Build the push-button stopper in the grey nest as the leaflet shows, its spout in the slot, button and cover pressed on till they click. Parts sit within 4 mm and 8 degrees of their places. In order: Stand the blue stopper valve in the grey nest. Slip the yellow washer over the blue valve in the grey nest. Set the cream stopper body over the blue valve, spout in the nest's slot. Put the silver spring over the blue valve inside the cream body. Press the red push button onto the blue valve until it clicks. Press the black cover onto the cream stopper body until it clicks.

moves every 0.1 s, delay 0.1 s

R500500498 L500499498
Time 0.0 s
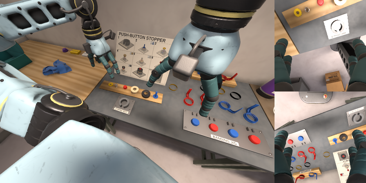C552 R522544284500600500420500561112t519434631i519566631m481566631r481434631e580505236 L460569336500600500580500440112t519566631i519434631m481434631r481566631e397527297 E537552

B499503504
B497510513
R499499499 L499500499 B493519526
B489529539
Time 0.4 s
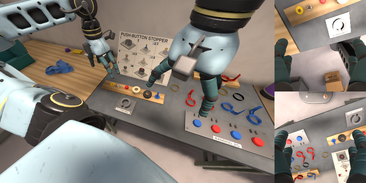C552 R522545284500600500420500561112t519434631i519566631m481566631r481434631e580505236 L460569336499600500580500440112t519566631i519434631m481434631r481566631e397527297 E537552

B486538551
B483545561
B480550569
B478554574
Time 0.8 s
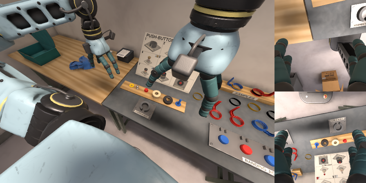C552 R522544283500600500420500560112t519434631i519566631m481566631r481434631e583505233 L460569336500600500580500440112t519566631i519434631m481434631r481566631e401527297 E537552

B477556577
B477556578
B477555576
B479553572
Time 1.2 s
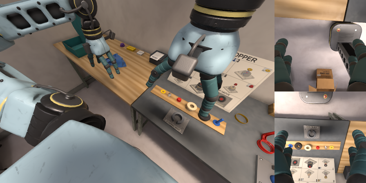C552 R522544283500600500420501560112t519434631i519566631m481566631r481434631e584505232 L460569336500600500580500440112t519566631i519434631m481434631r481566631e402527297 E537552

B481548565
B484541557
B487533546
B491525534
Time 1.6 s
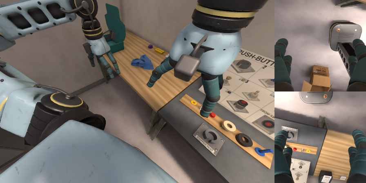C552 R523544283501600500420501561112t519434631i519566631m481566631r481434631e584505233 L461569336500600500580499440112t519566631i519434631m481434631r481566631e401527297 E537552

B495516521
hold
hold
hold
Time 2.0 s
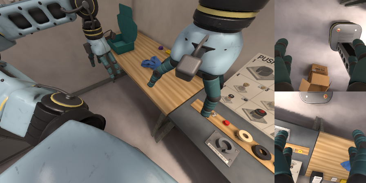C552 R523544283501600500420501561112t519434631i519566631m481566631r481434631e582505236 L461569336500600500580500440112t519566631i519434631m481434631r481566631e398527297 E537552

hold
hold
hold
hold
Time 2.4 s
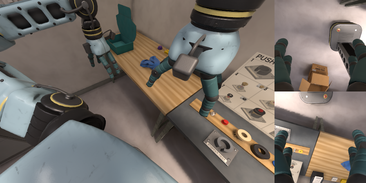C552 R522544284500600500420500560112t519434631i519566631m481566631r481434631e580505236 L460569336500600500580500440112t519566631i519434631m481434631r481566631e397527297 E537552

hold
hold
E492499
E471497
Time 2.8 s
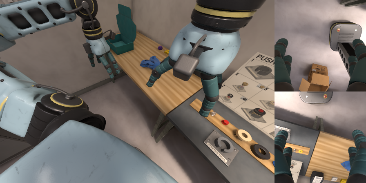C552 R522544284500600500420500560112t519434631i519566631m481566631r481434631e580505236 L460569336500600500580500440112t519566631i519434631m481434631r481566631e396527297 E537552

E440495
E406492
E377490
E356488
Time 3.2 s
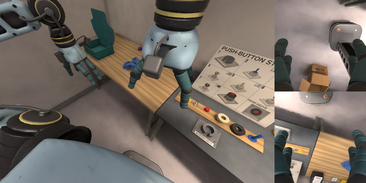C551 R508545288500600500407500538112t519434631i519566631m481566631r481434631e576506257 L434569323500600500593500462112t519566631i519434631m481434631r481566631e383528268 E522551

E346487
E347486
E359487
E382490
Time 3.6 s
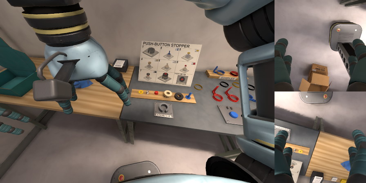C547 R471546281500600500403500475112t519434631i519566631m481566631r481434631e544507297 L391571265500600500597500525112t519566631i519434631m481434631r481566631e383529191 E486547

E414493
E449496
hold
hold
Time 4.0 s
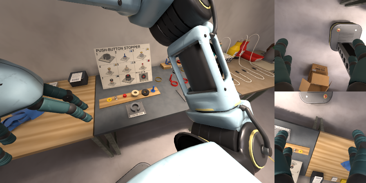C546 R455547268500600500418500443112t519434631i519566631m481566631r481434631e517507309 L385571225500600500582500558112t519566631i519434631m481434631r481566631e404530152 E465546

hold
hold
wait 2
R505502506t500507500i500493500m500493500r500507500
R509505513t500512500i500488500m500488500r500512500
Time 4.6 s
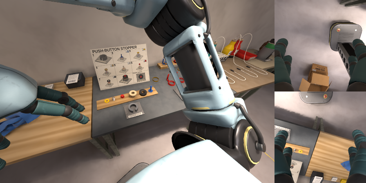C546 R454547267500600500419500441112t519434631i519566631m481566631r481434631e516507309 L386571223500600500581500559112t519566631i519434631m481434631r481566631e405530150 E464546

R516510523t500512500
R521514531t500511500i500489500m500489500r500511500
R526518541t500511500i500489500m500489500r500511500e533514528
R530520548t500511500i500489500m500489500r500511500e539518529
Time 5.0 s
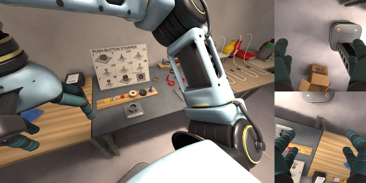C546 R458550275500600500419500441088t519449631i519553631m481553631r481447631e520510314 L386571223500600500581500559112t519566631i519434631m481434631r481566631e405530151 E464546

R533523553500500500500t500511500i500489500m500489500r500511500e544521529
R535524555t500511500i500489500m500489500r500510500e547525527
R535524556t500511500i500489500m500489500r500511500e548526524
R536524556t500511500i500489500m500489500r500511500e547527519
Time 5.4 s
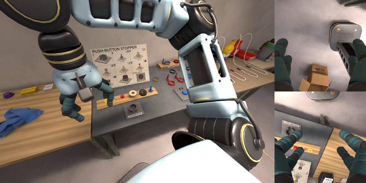C546 R468557292499600500419499441062t519462631i519540632m481540632r481459632e534516324 L386571223500600500581500559112t519566631i519434631m481434631r481566631e405530150 E464546

R535524557t500512500i500489500m500489500r500511500e547528515
R536525557t500511499i500488499m500488499r500512499e546529511
R536525557t500506499i500489499m500489499r500511499e545529507
R536525557t500504500i500494500m500494500r500506500e543527503
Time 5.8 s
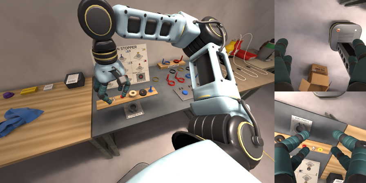C546 R479565310499600499419499441036t519476631i519528631m481528631r481472631e550525329 L385571223500600500581500559112t519566631i519434631m481434631r481566631e405530150 E464546

R535525557t500501500i500499500m500499500r500501500
R535524557t500507498i500491497m500491497r500509497
R535525557t500501500i500499500m500499500r500501500
R536525557t500506498i500489497m500489497r500511497
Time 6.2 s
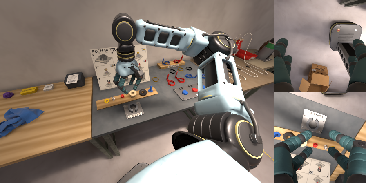C546 R490573328499600499419499441025t519480630i519521630m481521630r481478630e563534330 L385571223500600500581500559112t519566631i519434631m481434631r481566631e405530150 E464546

R536526557t500497501i500502501m500502501r500498501
R535527556
R534528556
R534530555e516512494
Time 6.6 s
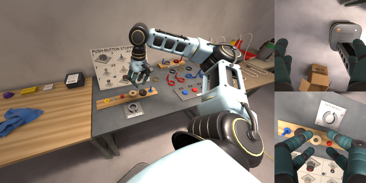C546 R500582346500600499419499441025t519479631i519520630m481520630r481480630e572542328 L385571223500600500581500559112t519566631i519434631m481434631r481566631e405530150 E464546

R534532555
R533533554
R532535551
R529536547
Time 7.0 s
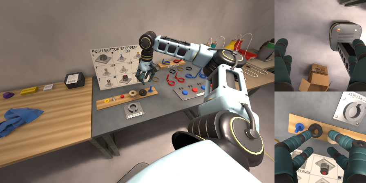C546 R511593364500600498419499441028t519478631i519522631m481522631r481478631e577546327 L385571223500600500581500559112t519566631i519434631m481434631r481566631e405530150 E464546

R525534541
R521530533
R516523524
R511516517
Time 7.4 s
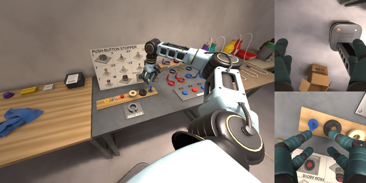C546 R519604377500600499419499441028t519478631i519522631m481522631r481478631e577549327 L385571223500600500581500559112t519566631i519434631m481434631r481566631e405530150 E464546

R506509510
hold
hold
hold
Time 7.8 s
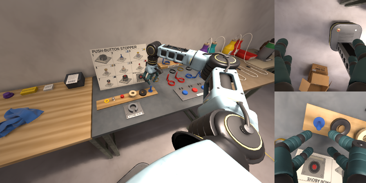C546 R521607380500600499419500441028t519478631i519522631m481522631r481478631e576550327 L385571223500600500581500559112t519566631i519434631m481434631r481566631e405530150 E464546

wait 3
R500499499
hold
hold
R501504500
R501510501501500500500
R501517502
R501522503
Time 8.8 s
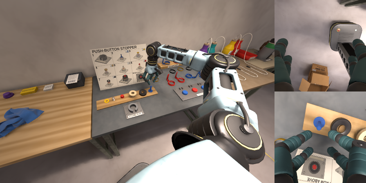C546 R521608381500600500419500441028t519478631i519522631m481522631r481478631e576551328 L385571223500600500581500559112t519566631i519434631m481434631r481566631e405530150 E464546

R501524502
R501523501
R501519500
R501514499e497499501
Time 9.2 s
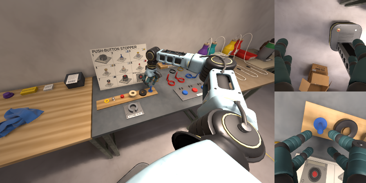C546 R521615382500600500419500441028t519478631i519522631m481522631r481478631e575552328 L385571223500600500581500559112t519566631i519434631m481434631r481566631e405530150 E464546

Re498497501
hold
hold
hold
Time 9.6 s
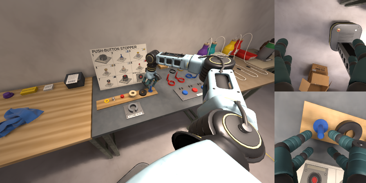C546 R521619382500600500419500441028t519478631i519522631m481522631r481478631e575552328 L385571223500600500581500559112t519566631i519434631m481434631r481566631e405530150 E464546

hold
Rt500504500i500496500m500496500r500504500
hold
Rt500505500i500496500m500496500r500504500
Rt500505500i500496500m500496500r500504500
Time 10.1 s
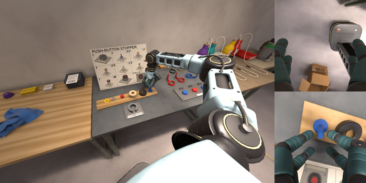C546 R521619382500600500419500441022t519481631i519519631m481519631r481481631e575552328 L385571223500600500581500559112t519566631i519434631m481434631r481566631e405530150 E464546

Rt500504500i500496500m500496500r500504500
Rt500504500i500496500m500496500r500504500
Rt500505500i500496500m500496500r500504500
Ri500496500m500496500r500504500
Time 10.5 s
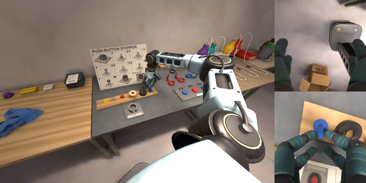C546 R521619382500600500419500441013t519486631i519515631m481515631r481485631e575552328 L385571223500600500581500559112t519566631i519434631m481434631r481566631e405530150 E464546

Rt500505500i500496500m500496500r500504500
Rt500499500i500501500m500496500r500504500
Rt500499500i500501500m500496500r500504500
Rm500496500r500504500
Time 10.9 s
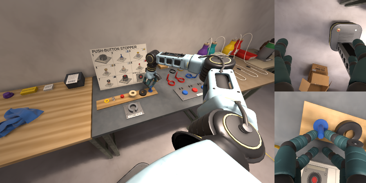C546 R521619382500600500419500441010t519488631i519514631m481510631r481489631e575552328 L385571223500600500581500559112t519566631i519434631m481434631r481566631e405530150 E464546

Rm500496501r500502501
Rt500505498i500492497m500495498r500505498
Rt500511496i500485494m500488494r500512494
Rt500514494i500479491m500483490r500518490
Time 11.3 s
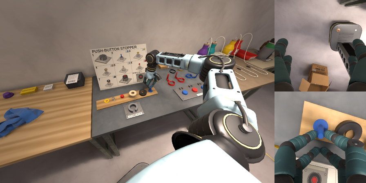C546 R521619382500600500419500441009t519489631i519513631m481506631r481492631e575552328 L385571223500600500581500559112t519566631i519434631m481434631r481566631e405530150 E464546

hold
R500495499
R500489499
R500478498
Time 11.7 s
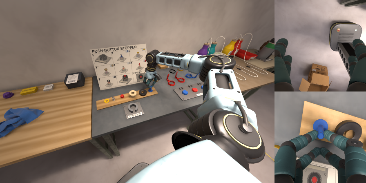C546 R521618381500600500419500441006t519490630i519512631m481505630r481494630e575552328 L385571223500600500581500559112t519566631i519434631m481434631r481566631e405530150 E464546

R497471495
R488470484
R478476471499500500500
R467485458
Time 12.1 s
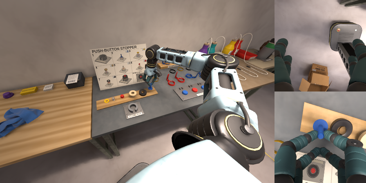C546 R519610379500600501419500441006t519490630i519512631m481505630r481494630e576550328 L385571223500600500581500559112t519566631i519434631m481434631r481566631e405530150 E464546

R461493450
R458499445
R457502443
R458503444e485494507
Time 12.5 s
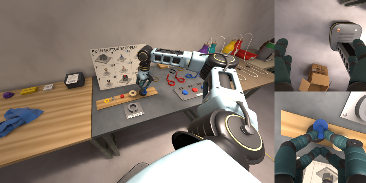C546 R507608364500600501419501441006t519490630i519512631m481505630r481494630e575550328 L385571223500600500581500559112t519566631i519434631m481434631r481566631e405530150 E464546

R460503447
R465502453
R471502460
R478501470
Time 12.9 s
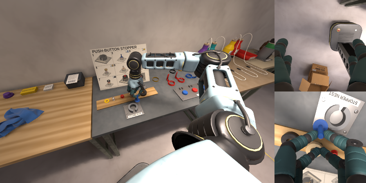C546 R494609347500600501419501441006t519490630i519512631m481505630r481494630e569548331 L385571223500600500581500559112t519566631i519434631m481434631r481566631e405530150 E464546

R485501478
R492500487
hold
hold
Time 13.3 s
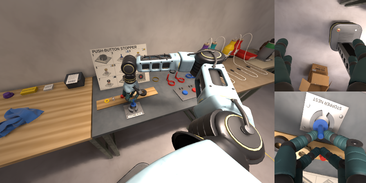C546 R489609341500600500419500441006t519490630i519512631m481505630r481494630e565548332 L385571223500600500581500559112t519566631i519434631m481434631r481566631e405530150 E464546

R500500499
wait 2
R500504499
R500509499
R500514499
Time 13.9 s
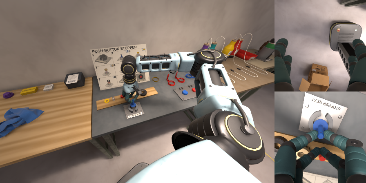C546 R489609340500600500419500441006t519490630i519512631m481505630r481494630e565548332 L385571223500600500581500559112t519566631i519434631m481434631r481566631e405530150 E464546

R500517499
R500518499
R500518499
R501516500
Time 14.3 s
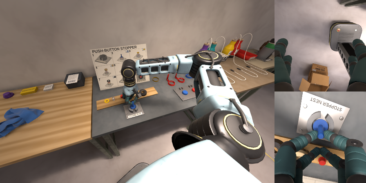C546 R488614340500600500419500441006t519490630i519512631m481505630r481494630e564550333 L385571223500600500581500559112t519566631i519434631m481434631r481566631e405530150 E464546

R501513499
R501508500
hold
hold
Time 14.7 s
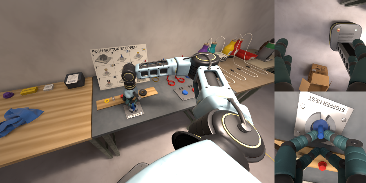C546 R488619340500600500419500441006t519490630i519512631m481505630r481494630e563551333 L385571223500600500581500559112t519566631i519434631m481434631r481566631e405530150 E464546

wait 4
R502500499
hold
hold
R501500500
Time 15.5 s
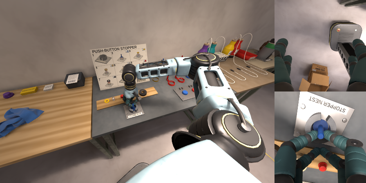C546 R489619340500600500419500441006t519490630i519512631m481505630r481494630e564551333 L385571223500600500581500559112t519566631i519434631m481434631r481566631e405530150 E464546

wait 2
Rt500509496i500485493m500489494r500512494
R501499499501500501500t500503499i500495498m500496498r500504498
Rt500499500i500501500m500501500r500499500
R501498499t500497500i500503500m500503500r500497500
R501498500t500495500i500505500m500505500r500495500
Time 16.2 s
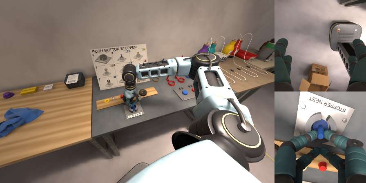C546 R489619340500600500419500441008t519489631i519513631m481506630r481493630e564551333 L385571223500600500581500559112t519566631i519434631m481434631r481566631e405530150 E464546

R500496500t500482500i500517500m500519501r500482501
R500490500m500520501r500481501
R498484500t500488500i500511500m500517501r500483501
R490479503m500510500e490489502
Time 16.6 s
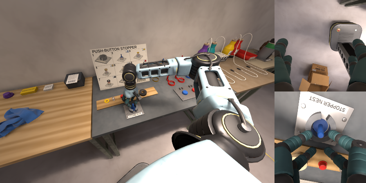C546 R489618340499600501419500441034t519475631i519525631m481519631r481480631e564551333 L385571223500600500581500559112t519566631i519434631m481434631r481566631e405530150 E464546

R478478507500499500500
R461485512500497500500
R447494517500496500500
R438501520500496500500
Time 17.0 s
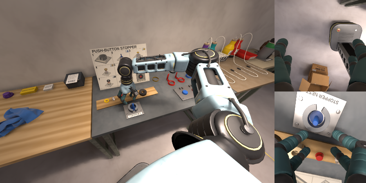C546 R483611342499600500420500440042t519471631i519529631m481529631r481472631e558547334 L385571223500600500581500559112t519566631i519434631m481434631r481566631e405530150 E464546

R433505521500496500500
R433505521501496501500
R435506520501496501500e429506491
R443505517501496501500
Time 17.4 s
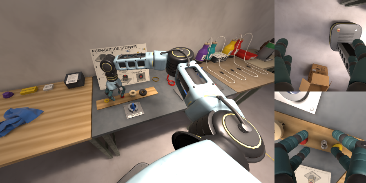C546 R462612349501600499423500437042t519471631i519529631m481529631r481471631e537548335 L386571223500600500581500559112t519566631i519434631m481434631r481566631e405530150 E464546

R451504515
R464503511502498501500
R475502508502498501500
R486502505
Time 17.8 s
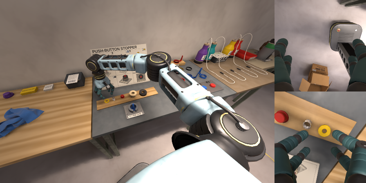C546 R445614354501600499425500434042t519471631i519529631m481529631r481471631e518551331 L386571223500600500581500559112t519566631i519434631m481434631r481566631e406530150 E464546

R494501503501499501500
hold
hold
hold
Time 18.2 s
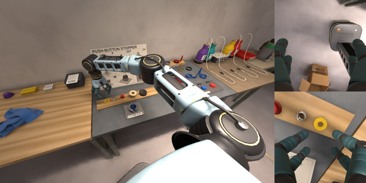C546 R441614356500600501426500433042t519471631i519529631m481529631r481471631e513552329 L386571223500600500581500559112t519566631i519434631m481434631r481566631e406530150 E464546

hold
R502505499
R502511499
R502519499499500500500
R501524500
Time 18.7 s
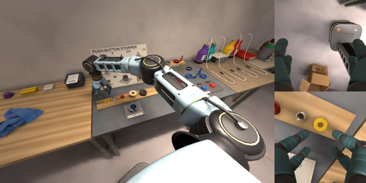C546 R441616356500600501426500433042t519471631i519529631m481529631r481471631e513553329 L386571223500600500581500559112t519566631i519434631m481434631r481566631e406530150 E464546

R501526500
R501524500
R502519499
R502514500
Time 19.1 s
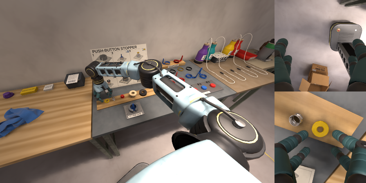C546 R441625356500600500426500433042t519471631i519529631m481529631r481471631e512557328 L386571223500600500581500559112t519566631i519434631m481434631r481566631e406530150 E464546

hold
hold
hold
R501500499
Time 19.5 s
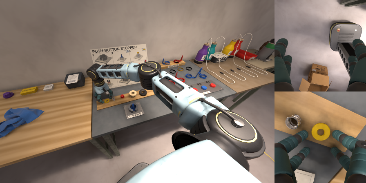C546 R441627356500600500426500433042t519471631i519529631m481529631r481471631e512559328 L386571223500600500581500559112t519566631i519434631m481434631r481566631e406530150 E464546

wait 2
Rt500512500i500488500m500488500r500512500
hold
Rt500512500i500488500m500488500r500512500
Rt500500499i500498499m500499499r500502499
Rt500503498i500492497m500496498r500504498
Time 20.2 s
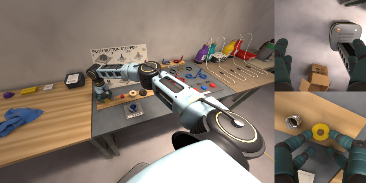C546 R441627356500600500426500433027t519479632i519523632m481519631r481481631e512559328 L386571223500600500581500559112t519566631i519434631m481434631r481566631e405530150 E464546

hold
R501497500t500507499i500489497m500493498r500507498
R501492500i500491498
R501484500t500505499i500493499m500495499r500505499
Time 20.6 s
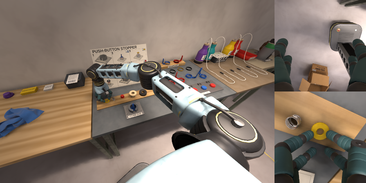C546 R441627356500600500426500433017t519483630i519516629m481514629r481486629e512559328 L386571223500600500581500559112t519566631i519434631m481434631r481566631e405530150 E464546

R502473500t500504499i500494498m500496499r500504499e503485503
R509466497501503500500t500505498i500492497m500496498r500504498e511479506
R520463494501509500500t500506498i500491497m500496499r500505498
R534470490500516500500t500507498i500489496m500495498r500505498
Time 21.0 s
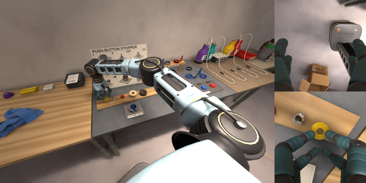C546 R442619355500600501425500434017t519483630i519516630m481510628r481491628e513555329 L386571223500600500581500559112t519566631i519434631m481434631r481566631e406530150 E464546

R547480487499521500500t500508497i500488495m500495498r500505498
R555490485499525500500
R559495483499527500500
R560497482499528500500e559494506
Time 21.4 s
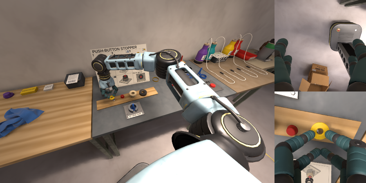C546 R456613352499600501412500453016t519483630i519516630m481507627r481494627e528549334 L386571223500600500581500559112t519566631i519434631m481434631r481566631e405530150 E464546

R560497482499528500500e560493501
R559498482499527500500
R557498483499527500500
R552498484499525499500
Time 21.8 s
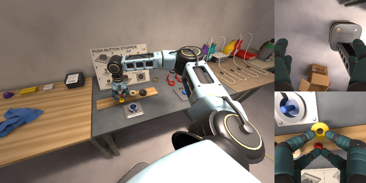C546 R475611346499600501402499481016t519483630i519516630m481507627r481494627e548547335 L386571223500600500581500559112t519566631i519434631m481434631r481566631e405530150 E464546

R546498486499522499500
R537499489499517499500
R528499492499513499500
R518500495
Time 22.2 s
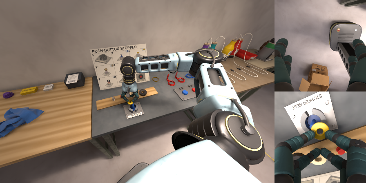C546 R489611342499600501400499505016t519484630i519516630m481507627r481494627e563547333 L385571223500600500581500559112t519566631i519434631m481434631r481566631e405530150 E464546

R510500497499504500500
hold
hold
hold
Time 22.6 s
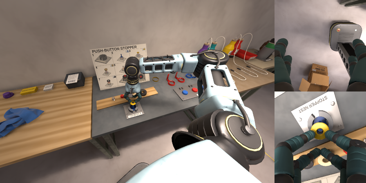C546 R492611341499600500401499510016t519484630i519516630m481507627r481494627e568548331 L385571223500600500581500559112t519566631i519434631m481434631r481566631e405530150 E464546

R500503500500500499500
R500507500
R500513500
R501516500
R501517500
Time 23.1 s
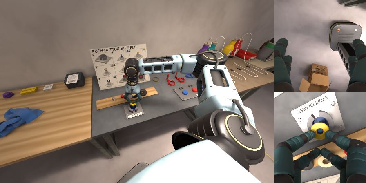C546 R492613341500600500401500510016t519484630i519516630m481507627r481494627e567549332 L385571223500600500581500559112t519566631i519434631m481434631r481566631e405530150 E464546

R501517499
R501514499
R501511499
R501507500
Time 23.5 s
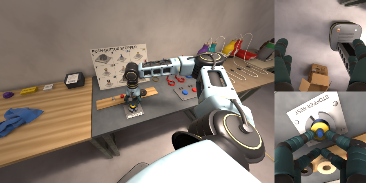C546 R492618341500600500401500510016t519484630i519516630m481507627r481494627e567550332 L385571223500600500581500559112t519566631i519434631m481434631r481566631e405530150 E464546

hold
hold
hold
hold
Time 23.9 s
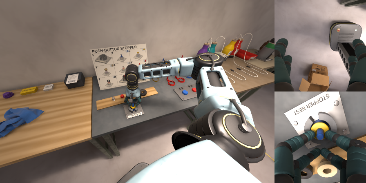C546 R492620341500600500401500510016t519484630i519516630m481507627r481494627e566551332 L385571223500600500581500559112t519566631i519434631m481434631r481566631e405530150 E464546

Rt500506498i500490496m500500499r500500499
Rt500496500i500501500m500511503r500489503
Rt500485501i500514501m500523504r500476504
Rt500482501i500519501m500526504r500473504
Rt500485501i500518501
hold
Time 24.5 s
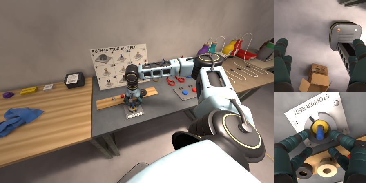C546 R492620341500600500401500510042t519469631i519528631m481527631r481473631e566551332 L385571223500600500581500559112t519566631i519434631m481434631r481566631e405530150 E464546

Rm500505500
hold
R501496499
R501490499r500499500e499495500
R500482502e501490499
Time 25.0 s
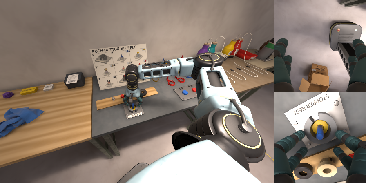C546 R492620341500600500401500510054t519465631i519535631m481534631r481466631e567551332 L385571223500600500581500559112t519566631i519434631m481434631r481566631e405530150 E464546

R498475507e498490500
R496478514e496493501
R493489522e491496503
R493500525
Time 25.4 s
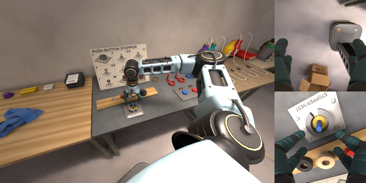C546 R491614343500600500401500510054t519465631i519535631m481535631r481465631e566548332 L385571223500600500581500559112t519566631i519434631m481434631r481566631e405530150 E464546

R494506522
R496506515
R498503508
hold
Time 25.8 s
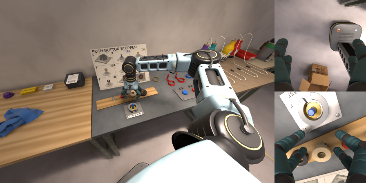C546 R489614350500600500401501510054t519465631i519535631m481535631r481465631e563548333 L385571223500600500581500559112t519566631i519434631m481434631r481566631e405530150 E464546

hold
hold
R501501506500500501500
R502503514
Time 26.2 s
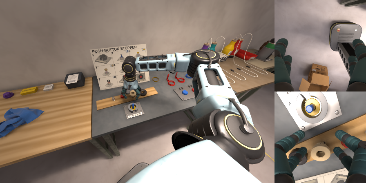C546 R489615352500600500401500510054t519465631i519535631m481535631r481465631e562549333 L385571223500600500581500559112t519566631i519434631m481434631r481566631e405530150 E464546

R504505526
R505508533
R505513532
R504518526
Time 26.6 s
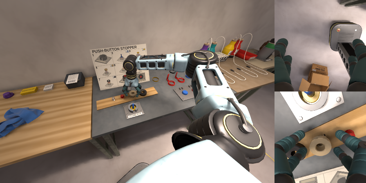C546 R489617360500600499401500510054t519465631i519535631m481535631r481465631e561550334 L385571223500600500581500559112t519566631i519434631m481434631r481566631e405530150 E464546

R503518516
R501516507
R501510502
hold
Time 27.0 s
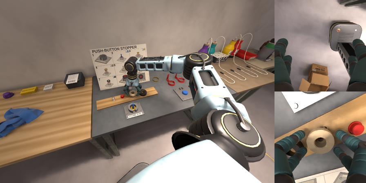C546 R490622365500600500400500510054t519465631i519535631m481535631r481465631e559552334 L385571223500600500581500559112t519566631i519434631m481434631r481566631e405530150 E464546

hold
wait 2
Rt500511500i500489500m500489500r500511500
Rt500504499i500494499m500494499r500506499
Rt500504500i500496500m500496500r500504500
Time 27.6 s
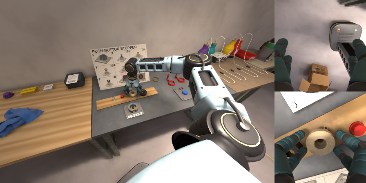C546 R490623365500600500401500510051t519467631i519534631m481533631r481466631e559552334 L385571223500600500581500559112t519566631i519434631m481434631r481566631e405530150 E464546

Rt500505500i500495500m500495500r500505500
Rt500505500r500499500
Rt500505500
Rt500505498i500492498m500492498r500508498
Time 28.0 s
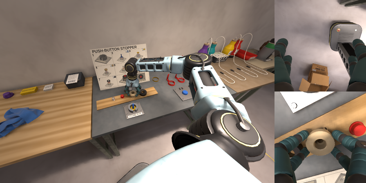C546 R490623365500600500401500510039t519473631i519528631m481528631r481472631e559552334 L385571223500600500581500559112t519566631i519434631m481434631r481566631e405530150 E464546

Rt500511497i500483495m500483495r500518496
Ri500483495m500483495r500519496
Rt500511497r500516496
R501497499i500483495m500483495
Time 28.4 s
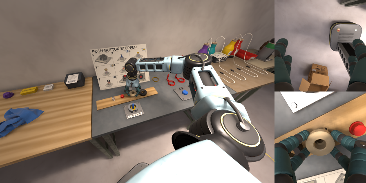C546 R490623365500600500401500510037t519474631i519526631m481526631r481474631e559552334 L385571223500600500581500559112t519566631i519434631m481434631r481566631e405530150 E464546

R501493499r500516496
R501485499t500511497m500482494r500517495
R500475499i500482494
R500468495500497500500t499512497i500481494m500481494e501486499
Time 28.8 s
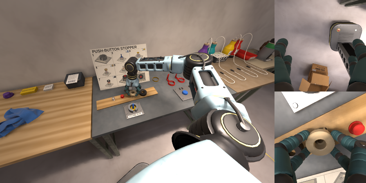C546 R490622365500600500401500510036t519474631i519526631m481526631r481474631e559552334 L385571223500600500581500559112t519566631i519434631m481434631r481566631e405530150 E464546

R501464488500491500500r500518495e504485498
R502469479500482499500i500481494m500481494r500519494
R502478469500474500500t500513496i500479493m500479493r500520493
R503488462500469500500t500515495i500477492m500477492r500523492
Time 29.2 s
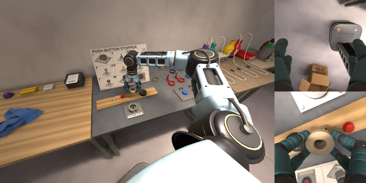C546 R490611362500600500400500502036t519474631i519526631m481526631r481474631e561548333 L386571223500600500581500559112t519566631i519434631m481434631r481566631e405530150 E464546

R503494459500465500500
R503496458500465500500r500522493
R502497459500466499500t499514496m500476492
R502497463499469500500
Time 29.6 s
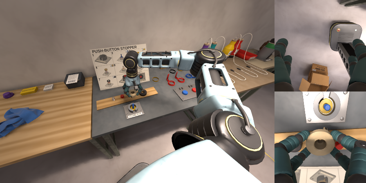C546 R491608350500600501406500466035t519475630i519526631m481526631r481474630e565547332 L385571223500600500581500559112t519566631i519434631m481434631r481566631e405530150 E464546

R502498468499473500500
R502498475499479500500
R502499482500485500500
R502499488500490500500
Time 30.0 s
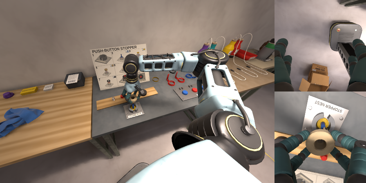C546 R491607339499600500421500438035t519475630i519526631m481526631r481474630e568548331 L385571223500600500581500559112t519566631i519434631m481434631r481566631e405530150 E464546

hold
hold
hold
hold
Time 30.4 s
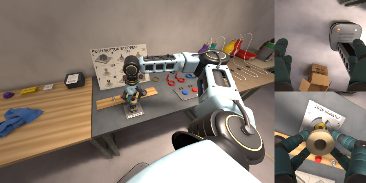C546 R492607336500600500427500432035t519475630i519526631m481526631r481474630e568548331 L385571223500600500581500559112t519566631i519434631m481434631r481566631e405530150 E464546

R500504499499500499500e497497501
R500509499
R500515499
R500517500
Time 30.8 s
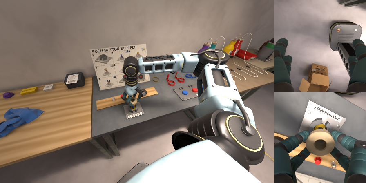C546 R491609336500600500427500432035t519475630i519526631m481526631r481474630e567547331 L385571223500600500581500559112t519566631i519434631m481434631r481566631e405530150 E464546

R501520500
R501520499
R501520499
R501519499
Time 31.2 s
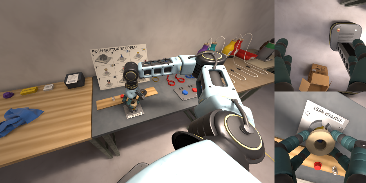C546 R491615336501600499427500432035t519475630i519526631m481526631r481474630e567549332 L385571223500600500581500559112t519566631i519434631m481434631r481566631e405530150 E464546

R501517499
R501513499
R501508499
hold
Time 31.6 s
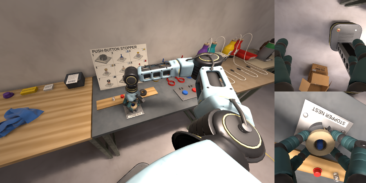C546 R491621336501600499427500432035t519475630i519526631m481526631r481474630e566551332 L385571223500600500581500559112t519566631i519434631m481434631r481566631e405530150 E464546

hold
hold
Rt500507499i500488497m500488497r500511497
Rt500500499i500501500m500499500r500501500
Rt500498500i500502500m500502500r500498500
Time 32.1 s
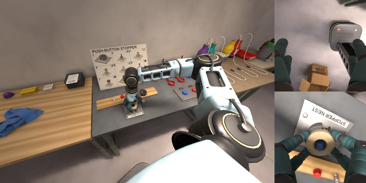C546 R491621336500600500427500432036t519474630i519526631m481526631r481474630e566551332 L385571223500600500581500559112t519566631i519434631m481434631r481566631e405530150 E464546

Rt500496500i500504500m500504500r500496500
Rt500496500i500504500m500504500r500496500
hold
Rm500503500r500498500
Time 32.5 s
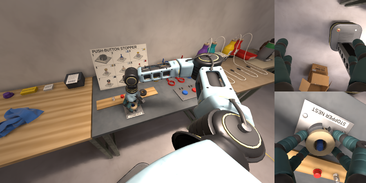C546 R491621336500600499427500432044t519470630i519530631m481530631r481470631e566551332 L385571223500600500581500559112t519566631i519434631m481434631r481566631e405530150 E464546

Rt500498500i500502500r500498500
R501496500
R501490500501500501500
R498480501t500499501
R495471503
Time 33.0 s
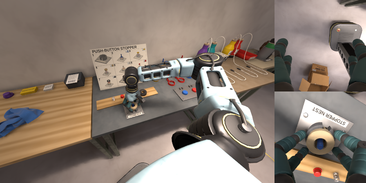C546 R491620336500600500427500432048t519468630i519532631m481532631r481468631e566551332 L385571223500600500581500559112t519566631i519434631m481434631r481566631e405530150 E464546

R484471509r500499501
R468480518m500501500e466490509
R453492527e452490511
R444500532
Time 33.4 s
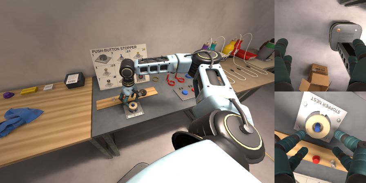C546 R485612340500600500427500432049t519467631i519532631m481532631r481467631e563549333 L385571223500600500581500559112t519566631i519434631m481434631r481566631e405530150 E464546

R441504534
R442505533
R447506531
R454505526
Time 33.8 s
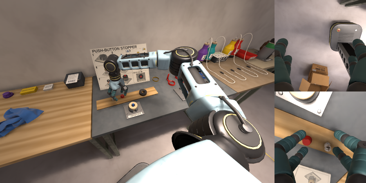C546 R467612351501600499427500432049t519467631i519532631m481533631r481467631e543547336 L386571223500600500581500559112t519566631i519434631m481434631r481566631e405530150 E464546

R464505521
R474504515
R484502510
R492501505
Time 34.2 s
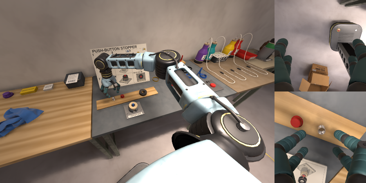C546 R455614357500600499427500432049t519467631i519532631m481533631r481467631e528550334 L386571223500600500581500559112t519566631i519434631m481434631r481566631e406530150 E464546

hold
hold
hold
hold
R501507501t499511500i500490501m500489501r500511500
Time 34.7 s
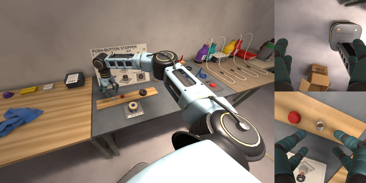C546 R453614358500600500427500432049t519467631i519532631m481533631r481467631e525550333 L386571223500600500581500559112t519566631i519434631m481434631r481566631e405530150 E464546

R501514501t499504500i500494500m500494500r500507499
R501522501t500504499i500496500m500496500r500504499e496507499
R501526500t500505500i500495500m500495500r500505500
R501524500t500508498i500491498m500490498r500510498
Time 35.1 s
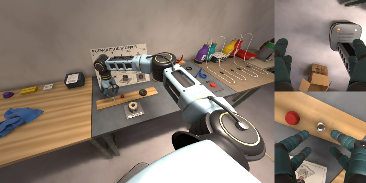C546 R453619359500600500427500432038t519473631i519526631m481527631r481473631e525552333 L386571223500600500581500559112t519566631i519434631m481434631r481566631e405530150 E464546

R501519499t500504500i500496500m500496500r500504500
R501511499t500504499i500492498m500492498r500507498
Rt500509498i500485496m500486496r500514496
Rt500500501i500501501m500502501r500498501
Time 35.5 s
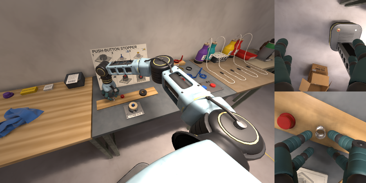C546 R453625359500600500427500432024t519479630i519519630m481519630r481480630e524555333 L386571223500600500581500559112t519566631i519434631m481434631r481566631e405530150 E464546

R501500500
Rt500495501i500509502
Ri500505501
Rt500505500i500496500m500495500r500504500
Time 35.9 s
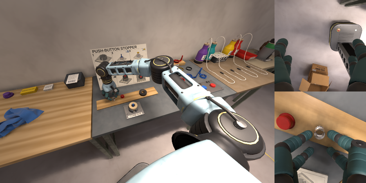C546 R453625359500600500427500432027t519478631i519521631m481521631r481479631e524555333 L386571223500600500581500559112t519566631i519434631m481434631r481566631e405530150 E464546

Rt500505500i500495500m500495500
Rm500495500
Rt500505500i500495500m500495500r500505500
Rt500505500i500495500m500496500r500504500
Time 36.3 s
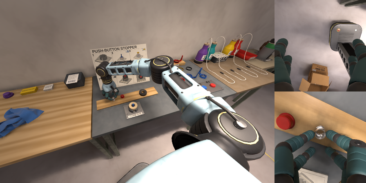C546 R453625359500600500427500432019t519483631i519517631m481517631r481483631e524555333 L386571223500600500581500559112t519566631i519434631m481434631r481566631e405530150 E464546

Rt500502499i500496499m500496499r500504499
Rt500505497i500490496m500491496r500508496
Rt500509496i500484493m500486494r500513494
R501497500m500487494
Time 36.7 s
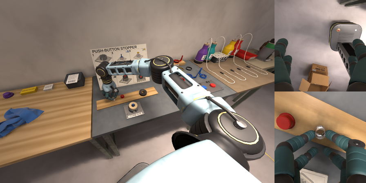C546 R453625359500600500427500432015t519484630i519515631m481510629r481489629e524555333 L386571223500600500581500559112t519566631i519434631m481434631r481566631e405530150 E464546

R501492500t500510497i500484494r500509497
R501483500
R502473499499500500500
R509466495
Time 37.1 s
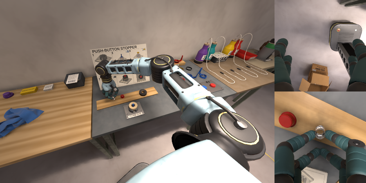C546 R453622359500600500427500432014t519485630i519515631m481506627r481494628e524554333 L386571223500600500581500559112t519566631i519434631m481434631r481566631e405530150 E464546

R522465488
R538470480e543481507
R552480473e556484506
R559489469
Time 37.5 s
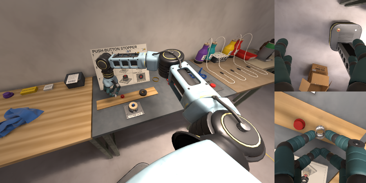C546 R460612355500600500427500432014t519485630i519515631m481506628r481494628e532549335 L386571223500600500581500559112t519566631i519434631m481434631r481566631e406530150 E464546

R562494467
R558496469499500499500
R551497473
R540498478
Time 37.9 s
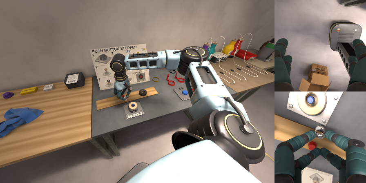C546 R478610345499600501427500432014t519485630i519515631m481506627r481494628e552547335 L385571223500600500581500559112t519566631i519434631m481434631r481566631e405530150 E464546

R530499483
R519499489
R511500494
hold
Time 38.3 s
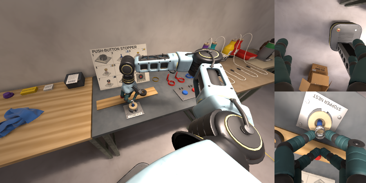C546 R487609340500600500427500432014t519485630i519515631m481506628r481494628e563548333 L385571223500600500581500559112t519566631i519434631m481434631r481566631e405530150 E464546

R502500498
hold
hold
R501504499
R501509499
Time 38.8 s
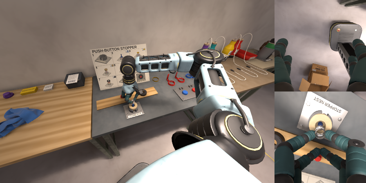C546 R488609340500600500427500432014t519485630i519515631m481506628r481494628e564548333 L385571223500600500581500559112t519566631i519434631m481434631r481566631e405530150 E464546

R502515499
R501517499
R501516499e498503501
R501513499e497502501
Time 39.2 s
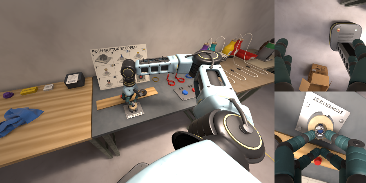C546 R488614340500600499427500432014t519485630i519515631m481506628r481494628e564549333 L385571223500600500581500559112t519566631i519434631m481434631r481566631e405530150 E464546

R501508499e500498500
hold
R501501499
hold
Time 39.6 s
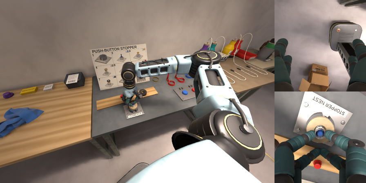C546 R488617340500600500427500432014t519485630i519515631m481506628r481494628e563549333 L385571223500600500581500559112t519566631i519434631m481434631r481566631e405530150 E464546

R501500500501500500500
hold
hold
hold
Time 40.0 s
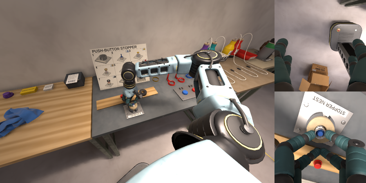C546 R488617340500600500427500432014t519485630i519515631m481506628r481494628e563549333 L385571223500600500581500559112t519566631i519434631m481434631r481566631e405530150 E464546

R501499499t500505499i500492497m500497499r500503499
Rt500501500i500501500m500499500r500499500
R501498499t500498500i500502500m500502500r500498500
Rt500496500i500504500m500504500r500496500
R501497500t500489500i500510500m500514501r500487501
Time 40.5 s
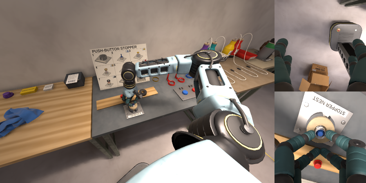C546 R488616340500600500427500432017t519484631i519517631m481507628r481492628e563549333 L385571223500600500581500559112t519566631i519434631m481434631r481566631e405530150 E464546

R501496500t500489500i500511500m500516502r500485502
R500491500t500493500i500507500m500515502r500486502
R498487502m500510502r500491502
R492485509r500494501
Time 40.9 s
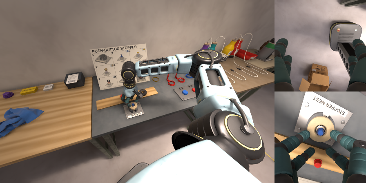C546 R488615340500600500427500432037t519473631i519526631m481520630r481479630e564548333 L385571223500600500581500559112t519566631i519434631m481434631r481566631e405530150 E464546

R485487519
R477493530
R470500538m500501500
R467505542500500501500
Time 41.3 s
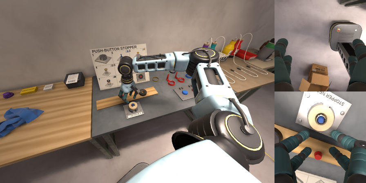C546 R484611345500600500427500432037t519473631i519526631m481525631r481474631e559547334 L385571223500600500581500559112t519566631i519434631m481434631r481566631e405530150 E464546

R466507543
R470506539e460502503
R474505533
R481504525
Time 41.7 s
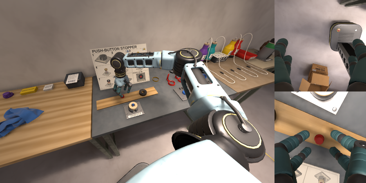C546 R474613358500600499427499432037t519473631i519526631m481526631r481474631e546549336 L386571223500600500581500559112t519566631i519434631m481434631r481566631e405530150 E464546

R487503517
R493502510
hold
hold
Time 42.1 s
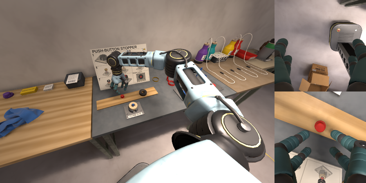C546 R468614365500600499427499432037t519473631i519526631m481526631r481474631e538550336 L386571223500600500581500559112t519566631i519434631m481434631r481566631e405530150 E464546

hold
hold
R500504500
R500510500
R500518501
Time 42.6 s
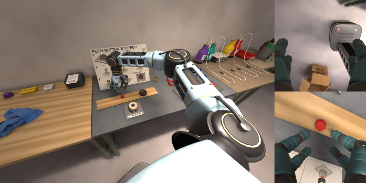C546 R468615366500600500427500432037t519473631i519526631m481526631r481474631e538550336 L386571223500600500581500559112t519566631i519434631m481434631r481566631e405530150 E464546

R500523501
R501525500
R501523500
R501519500
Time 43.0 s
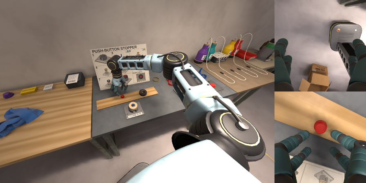C546 R467621366500600500427500432037t519473631i519526631m481526631r481474631e537553336 L386571223500600500581500559112t519566631i519434631m481434631r481566631e405530150 E464546

R501514500501500500500
hold
hold
hold
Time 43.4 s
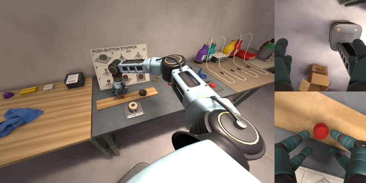C546 R467627366500600500427500432037t519473631i519526631m481526631r481474631e536555336 L386571223500600500581500559112t519566631i519434631m481434631r481566631e405530150 E464546

hold
Rt500506500i500494500m500495500r500505500
Rt500503500i500497500m500497500r500502500
Rt500509498i500485496m500486497r500514497
Rt500505500i500495500m500496500r500504500
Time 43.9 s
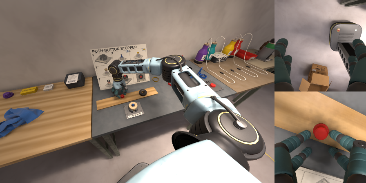C546 R467627366500600501427500432030t519477631i519523631m481524631r481476631e536555336 L386571223500600500581500559112t519566631i519434631m481434631r481566631e405530150 E464546

Ri500496500m500496500r500503500
Rt500498501i500503502m500498502r500501502
Rm500497501r500502501
Ri500502500r500503501
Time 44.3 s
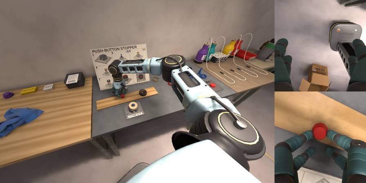C546 R467627366500600501427500432022t519481631i519519631m481518631r481481630e536555336 L386571223500600500581500559112t519566631i519434631m481434631r481566631e405530150 E464546

Rt500508498i500489497m500491497r500509497
Rt500518493i500475489m500479489r500521490
Rt500505500i500496500m500501500r500501500
Rt500505499i500491497m500495499r500505499
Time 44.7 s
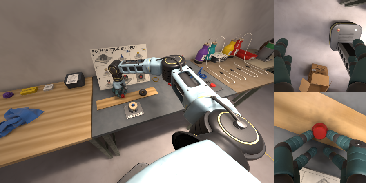C546 R467627366500600501427500432018t519482630i519517631m481509629r481490629e536555336 L386571223500600500581500559112t519566631i519434631m481434631r481566631e405530150 E464546

Rt500513495i500478490m500487494r500513494
Rt500521490i500467482m500474485r500525485
R501499499t500518492i500472485m500480488r500520488
R501495499i500473487m500482490r500518490
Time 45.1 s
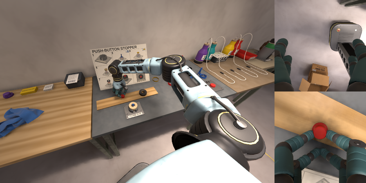C546 R467627366500600501427500432017t519483630i519516631m481505628r481494628e536555336 L386571223500600500581500559112t519566631i519434631m481434631r481566631e405530150 E464546

R501490499499500500500t500515494i500475488m500484491r500516491
R501481500t500514495i500476489m500485492r500515492
R502473498t500513495i500477490m500486493r500514493
R507467491i500478490m500487493r500513493e511482500
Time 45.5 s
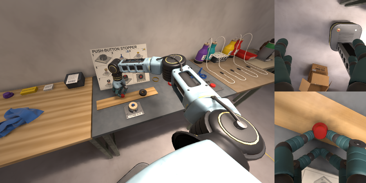C546 R467624366500600500427500432017t518484630i519516631m481505628r481494628e536554336 L386571223500600500581500559112t519566631i519434631m481434631r481566631e405530150 E464546

R515465482i500479491m500488494r500513494e522480500
R525473469t500512496r500512494
R534482459i500480492m500489495
R538491454t500511496r500511495
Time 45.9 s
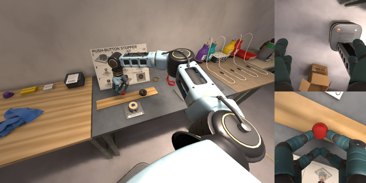C546 R471614362500600500427500432017t518483630i519516631m481505628r481494628e543548336 L386571223500600500581500559112t519566631i519434631m481434631r481566631e405530150 E464546

R538495454i500481492m500490495r500510495
R533496459499500499500t500510497i500482493m500491496r500509496
R528497465i500483493m500492496r500508496
R521498473t500509497i500484494
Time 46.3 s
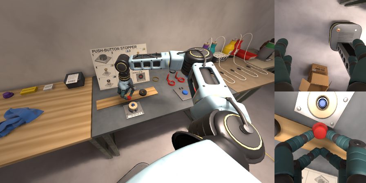C546 R482611348499600501427500432017t518483630i519516631m481505628r481494628e557548334 L385571223500600500581500559112t519566631i519434631m481434631r481566631e405530150 E464546

R515499481i500485494m500493497r500507497e514498496
R509499488t500508497i500486494m500494497r500506497
Ri500486495r500506498
Rm500495498r500505498
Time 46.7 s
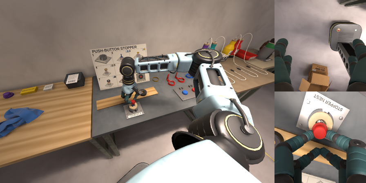C546 R488611340500600500427500432018t518483631i519516631m481505628r481493628e563548333 L385571223500600500581500559112t519566631i519434631m481434631r481566631e405530150 E464546

Ri500487495
Ri500486495m500494497r500506497
hold
R501502500
R500506500
R500510501
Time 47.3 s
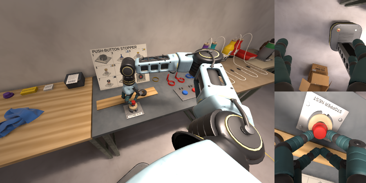C546 R488611340500600500427500432018t518483630i519516631m481505628r481493629e564548333 L385571223500600500581500559112t519566631i519434631m481434631r481566631e405530150 E464546

R500512500
R500513500
R501513500
R501512500501500501500
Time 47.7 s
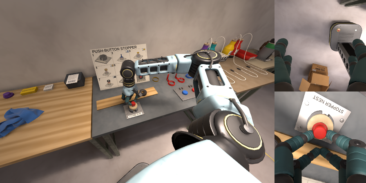C546 R488615340500600499427500432018t518483630i519516631m481505628r481493629e563549333 L385571223500600500581500559112t519566631i519434631m481434631r481566631e405530150 E464546

R501511500r500507497
R501513500t500510497i500483493m500491496r500509496
R502514500t500512496i500480492m500488494r500512494
R502513500t500515495i500478490m500485492r500515492
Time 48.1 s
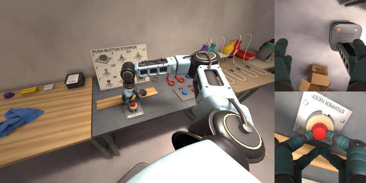C545 R487617341500600500427500432017t518483630i519516630m481505628r481493629e563550334 L385572223500600500581500559112t519566631i519434631m481434631r481566631e405530151 E464546

R502513500t500516495i500477490m500484491r500517491
R502510500t500517494i500476489m500483490r500518490
R502504500i500475489
R502500500
R502496500
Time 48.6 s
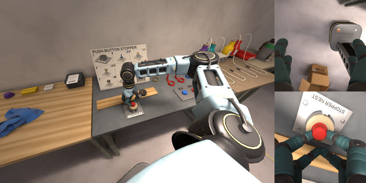C545 R487617341500600500427500432016t518483630i519515630m481505628r481494628e562550334 L385572223500600500581500559112t519566631i519434631m481434631r481566631e405530151 E464546

R502494500
R502493500
R501493499t500514495i500477490m500486492r500515492
R501495499t500512495i500479490m500488493r500512493
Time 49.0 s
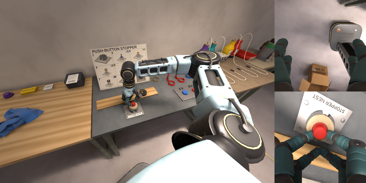C546 R488616340500600500427500432016t518484630i519516631m481505628r481494628e563549333 L385571223500600500581500559112t519566631i519434631m481434631r481566631e405530150 E464546

Rt500511496i500481492m500490494r500511494
Rt500510497i500483493m500491496r500509496
hold
Rm500492496r500508496
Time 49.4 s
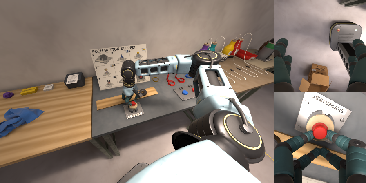C546 R488615340500600500427500432017t518483630i519516631m481505628r481494628e563549333 L385571223500600500581500559112t519566631i519434631m481434631r481566631e405530150 E464546

R501500499t500509497i500485494r500507496
R501503499i500486495m500494497r500506497
R501505499499500499500t500508497i500487495m500495497
R501505499r500505497
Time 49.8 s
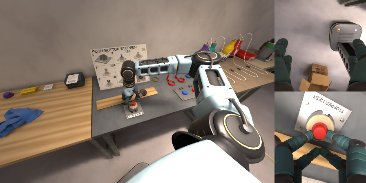C546 R488615340500600500427500432017t518483631i519516631m481505628r481493629e563549333 L385571223500600500581500559112t519566631i519434631m481434631r481566631e405530150 E464546

Rt500507498r500505498
Rt500508497r500506497
Rt500509497i500484494m500492497r500508497
Ri500484493m500492496r500508496
R501500500t500510497r500509496
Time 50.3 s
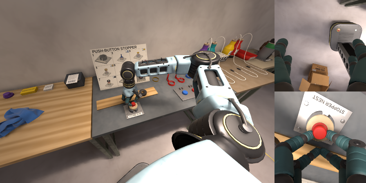C546 R488616340501600499427500432017t518483630i519516631m481505628r481493628e563550333 L385571223500600500581500559112t519566631i519434631m481434631r481566631e405530150 E464546

Rt500505498i500492497m500496498r500504498
R501499500501500501500t500500499i500501500m500501500r500499500
Rt500498500i500502500m500502500r500498500
R501498499t500496500i500504500m500504500r500496500
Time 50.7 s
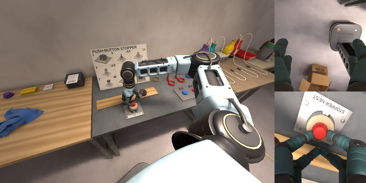C546 R488616340500600500427500432019t518482630i519517631m481506629r481493629e563550333 L385571223500600500581500559112t519566631i519434631m481434631r481566631e405530150 E464546

R501497499t500489500i500510500m500516501r500485501
R501497499t500478500i500522499m500528502r500473502
R501493500t500484500i500518500m500526502r500474502
R501488500m500519501
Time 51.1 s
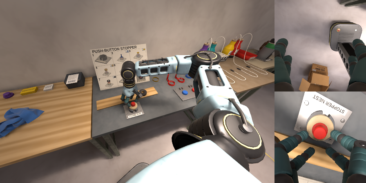C546 R488615340500600500427500432047t518467631i519530631m481523630r481476630e563550333 L385571223500600500581500559112t519566631i519434631m481434631r481566631e405530150 E464546

R505483506t500498500
R511481515m500505500r500496500e510492496
R520485528
R529494541r500498500
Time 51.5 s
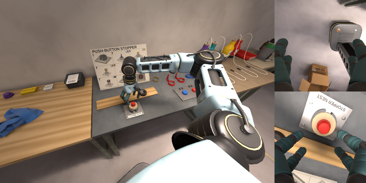C546 R490610343500600500427500432060t518462631i519538631m481537631r481463631e565548332 L385571223500600500581500559112t519566631i519434631m481434631r481566631e405530150 E464546

R535503550
R538508554
R536509551
R532508545
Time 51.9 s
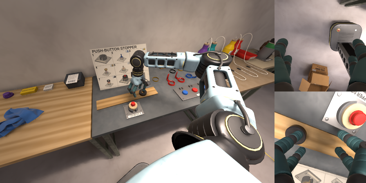C546 R500610359499600499427499432060t518462631i519538631m481537631r481462631e570549330 L385571223500600500581500559112t519566631i519434631m481434631r481566631e405530150 E464546

R526506536
R519504526
R512503517
R507501509
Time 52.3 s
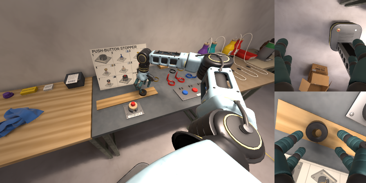C546 R508612370499600499427499432060t518462631i519538631m481538631r481462631e572551329 L385571223500600500581500559112t519566631i519434631m481434631r481566631e405530150 E464546

hold
hold
hold
hold
R500505499e498499501
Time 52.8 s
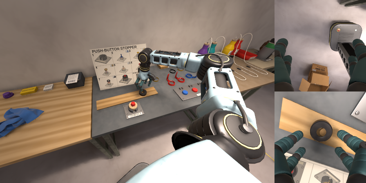C546 R509613372500600500427500432060t518462631i519538631m481538631r481462631e572551329 L385571223500600500581500559112t519566631i519434631m481434631r481566631e405530150 E464546

R500512499e498500501
R499520498e496501502
R499525498
R500527498
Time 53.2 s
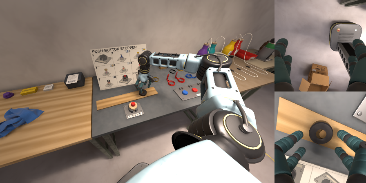C546 R509617372500600500427500432060t518462631i519538631m481538631r481462631e572551330 L385571223500600500581500559112t519566631i519434631m481434631r481566631e405530150 E464546

R500526499
R501521500
R501516499
hold
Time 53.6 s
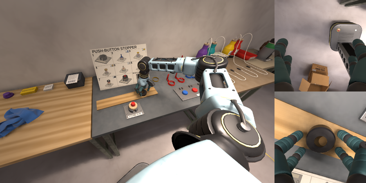C546 R508625372500600500427500432060t518462631i519538631m481538631r481462631e571553330 L385571223500600500581500559112t519566631i519434631m481434631r481566631e405530150 E464546

hold
hold
hold
Rt500506500i500494500m500494500r500506500
Rt500512500i500488500m500488500r500512500
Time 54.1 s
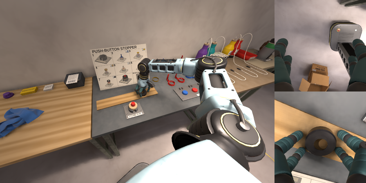C546 R509627372500600500427500432060t518462631i519538631m481537631r481462631e571554330 L385571223500600500581500559112t519566631i519434631m481434631r481566631e405530150 E464546

Rt500512500i500488500r500512500
Rt500504500i500494500m500494500r500506500
Rt500515496i500476493m500476493r500523493
Rt500527490i500459481m500458481r500540482
R500499500t500533486i500452474m500452474r500547475
R500495500t500531487
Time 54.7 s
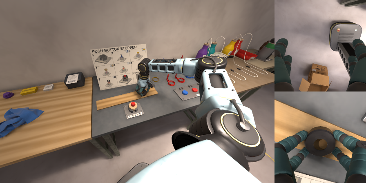C546 R509627372500600500427500432042t519471630i519530631m481529631r481471631e571554330 L385571223500600500581500559112t519566631i519434631m481434631r481566631e405530150 E464546

R500488500
R501477499
R500467497
R495460488
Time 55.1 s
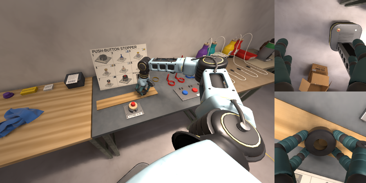C546 R508624372500600500427500432041t519472630i519529631m481529631r481472631e571553330 L385571223500600500581500559112t519566631i519434631m481434631r481566631e405530150 E464546

R489459476
R481469459
R475481446e498491500
R471491439
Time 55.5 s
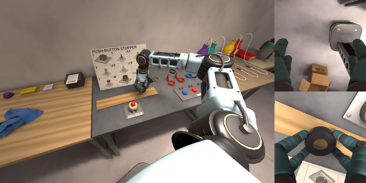C546 R505612366499600501427500432041t519472630i519529631m481529631r481472631e573550329 L385571223500600500581500559112t519566631i519434631m481434631r481566631e405530150 E464546

R470495438
R473497444
R478497452
R484498463
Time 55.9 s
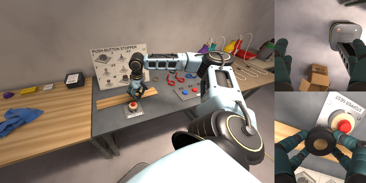C546 R496609347500600501427501432041t519472630i519529631m481529631r481472631e571548330 L385571223500600500581500559112t519566631i519434631m481434631r481566631e405530150 E464546

R489499473
R494500484
R497500492
hold
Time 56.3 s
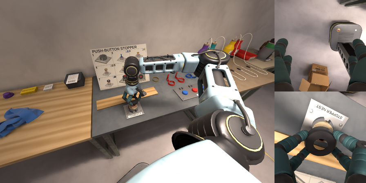C546 R492609337500600501427501432041t519472630i519529631m481529631r481472631e568548331 L385571223500600500581500559112t519566631i519434631m481434631r481566631e405530150 E464546

hold
hold
R501503500
R501507500
R501512500
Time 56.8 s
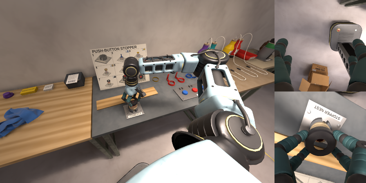C546 R491609336500600500427500432041t519472630i519529631m481529631r481472631e568548331 L385571223500600500581500559112t519566631i519434631m481434631r481566631e405530150 E464546

R501514499
R501515499
R501515499
R501515499
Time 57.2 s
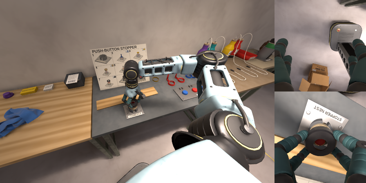C546 R491613336500600500427500432041t519472630i519529631m481529631r481472631e567549331 L385571223500600500581500559112t519566631i519434631m481434631r481566631e405530150 E464546

R501514500
R501513500500500500500
R501512500i501454474m501454474r501545475
R501511499i501454474m501454474r501545475
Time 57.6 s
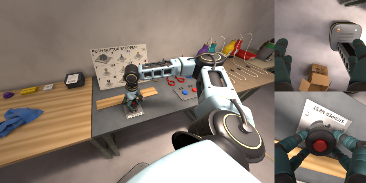C546 R491618336500600500427500432041t519472630i519529631m481529631r481472631e567551332 L385571223500600500581500559112t519566631i519434631m481434631r481566631e405530150 E464546

R501512499i501454474m501454474r501545475
R501514500e497501501
R501516500
hold
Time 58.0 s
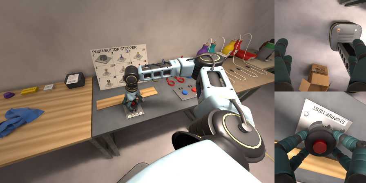C545 R491619337500600501427500432041t519472630i519529630m481528630r481472630e566551333 L385571223500600500581500559112t519566631i519434631m481434631r481566631e405530151 E464546

R502514500i500455476m500455476
R502509501
R502504501
R502500500
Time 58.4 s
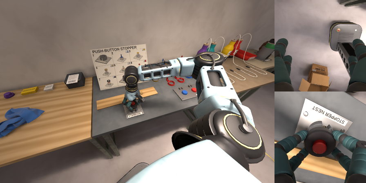C545 R491619337499600501427500432041t520471630i519528630m481528630r481471630e566550333 L385571223500600500581500559112t519566631i519434631m481434631r481566631e405530152 E464546

R502496500
R502495500
R502494500
hold
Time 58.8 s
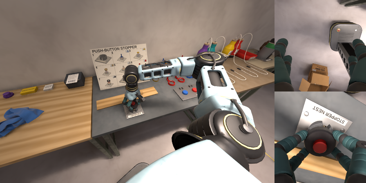C546 R491618336500600500427500432041t520472630i519528630m481528630r481471630e567550332 L385571223500600500581500559112t519566631i519434631m481434631r481566631e405530150 E464546

R501496499
hold
hold
hold
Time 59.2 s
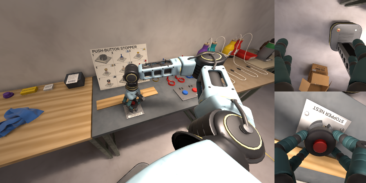C546 R491617336500600500427500432041t520472630i519528630m481528630r481471630e567550332 L385571223500600500581500559112t519566631i519434631m481434631r481566631e405530150 E464546

R501503500
R501505500
R501505500
R501503499
hold
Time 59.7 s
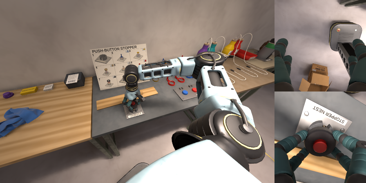C546 R491618336500600500427500432041t520472630i519528630m481528630r481471630e567550332 L385571223500600500581500559112t519566631i519434631m481434631r481566631e405530150 E464546

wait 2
Rt499516496i500475492m500475492r500526492
R501499500t500499500i500501500m500500501r500500501
Rt500498500i500502500m500502500r500498500
R501498500t500496500i500504500m500504500r500496500
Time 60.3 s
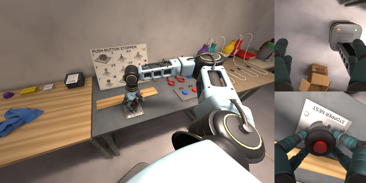C546 R491618336500600500427500432044t520470630i519530630m481530631r481470631e567550332 L385571223500600500581500559112t519566631i519434631m481434631r481566631e405530150 E464546

R501498499t500491500i500509500m500509499r500491499
R501496499t499489501i500510501m500511500r500490500
R501492499t499492501i500508500m500508500r500492500
R501486500t499497501i500503500r500496500
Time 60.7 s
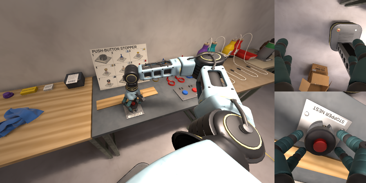C546 R491617336500600500427500432062t519461630i519538631m481538631r481462631e567550332 L385571223500600500581500559112t519566631i519434631m481434631r481566631e405530150 E464546

R501478500m500501500r500499500
R501471498t500501500
R502462494
R503456489e502485497
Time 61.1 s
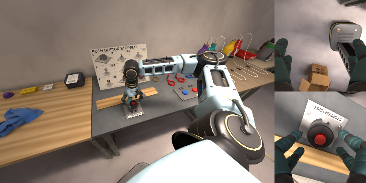C546 R491610336500600500427500432065t519460631i519540631m481540631r481460631e568549331 L385571223500600500581500559112t519566631i519434631m481434631r481566631e405530150 E464546

R506454481e503485496
R508457476e505484495
R508463474
R507470477
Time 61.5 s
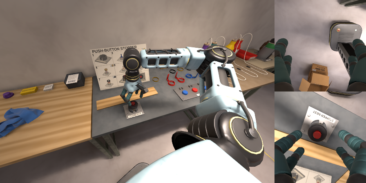C546 R493596331500600501427500432064t519460631i519540631m481540631r481460631e569544330 L385571223500600500581500559112t519566631i519434631m481434631r481566631e405530150 E464546

R506477482499500499500
R504484487
R503491492
hold
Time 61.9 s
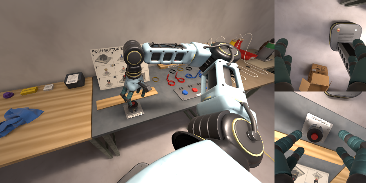C546 R495589325500600500427500432064t519460631i519540631m481540631r481460631e571541329 L385571223500600500581500559112t519566631i519434631m481434631r481566631e405530150 E464546

hold
hold
hold
hold
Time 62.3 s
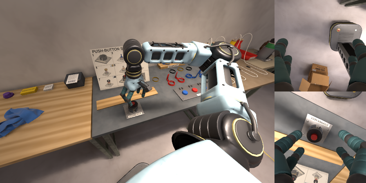C546 R495588325501600500427500432064t519460631i519540631m481540631r481460631e570541329 L385571223500600500581500559112t519566631i519434631m481434631r481566631e405530150 E464546

hold
hold
hold
hold
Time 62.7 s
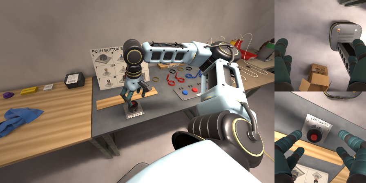C546 R495588325501600500427500432064t519460631i519540631m481540631r481460631e570541329 L385571223500600500581500559112t519566631i519434631m481434631r481566631e405530150 E464546

done
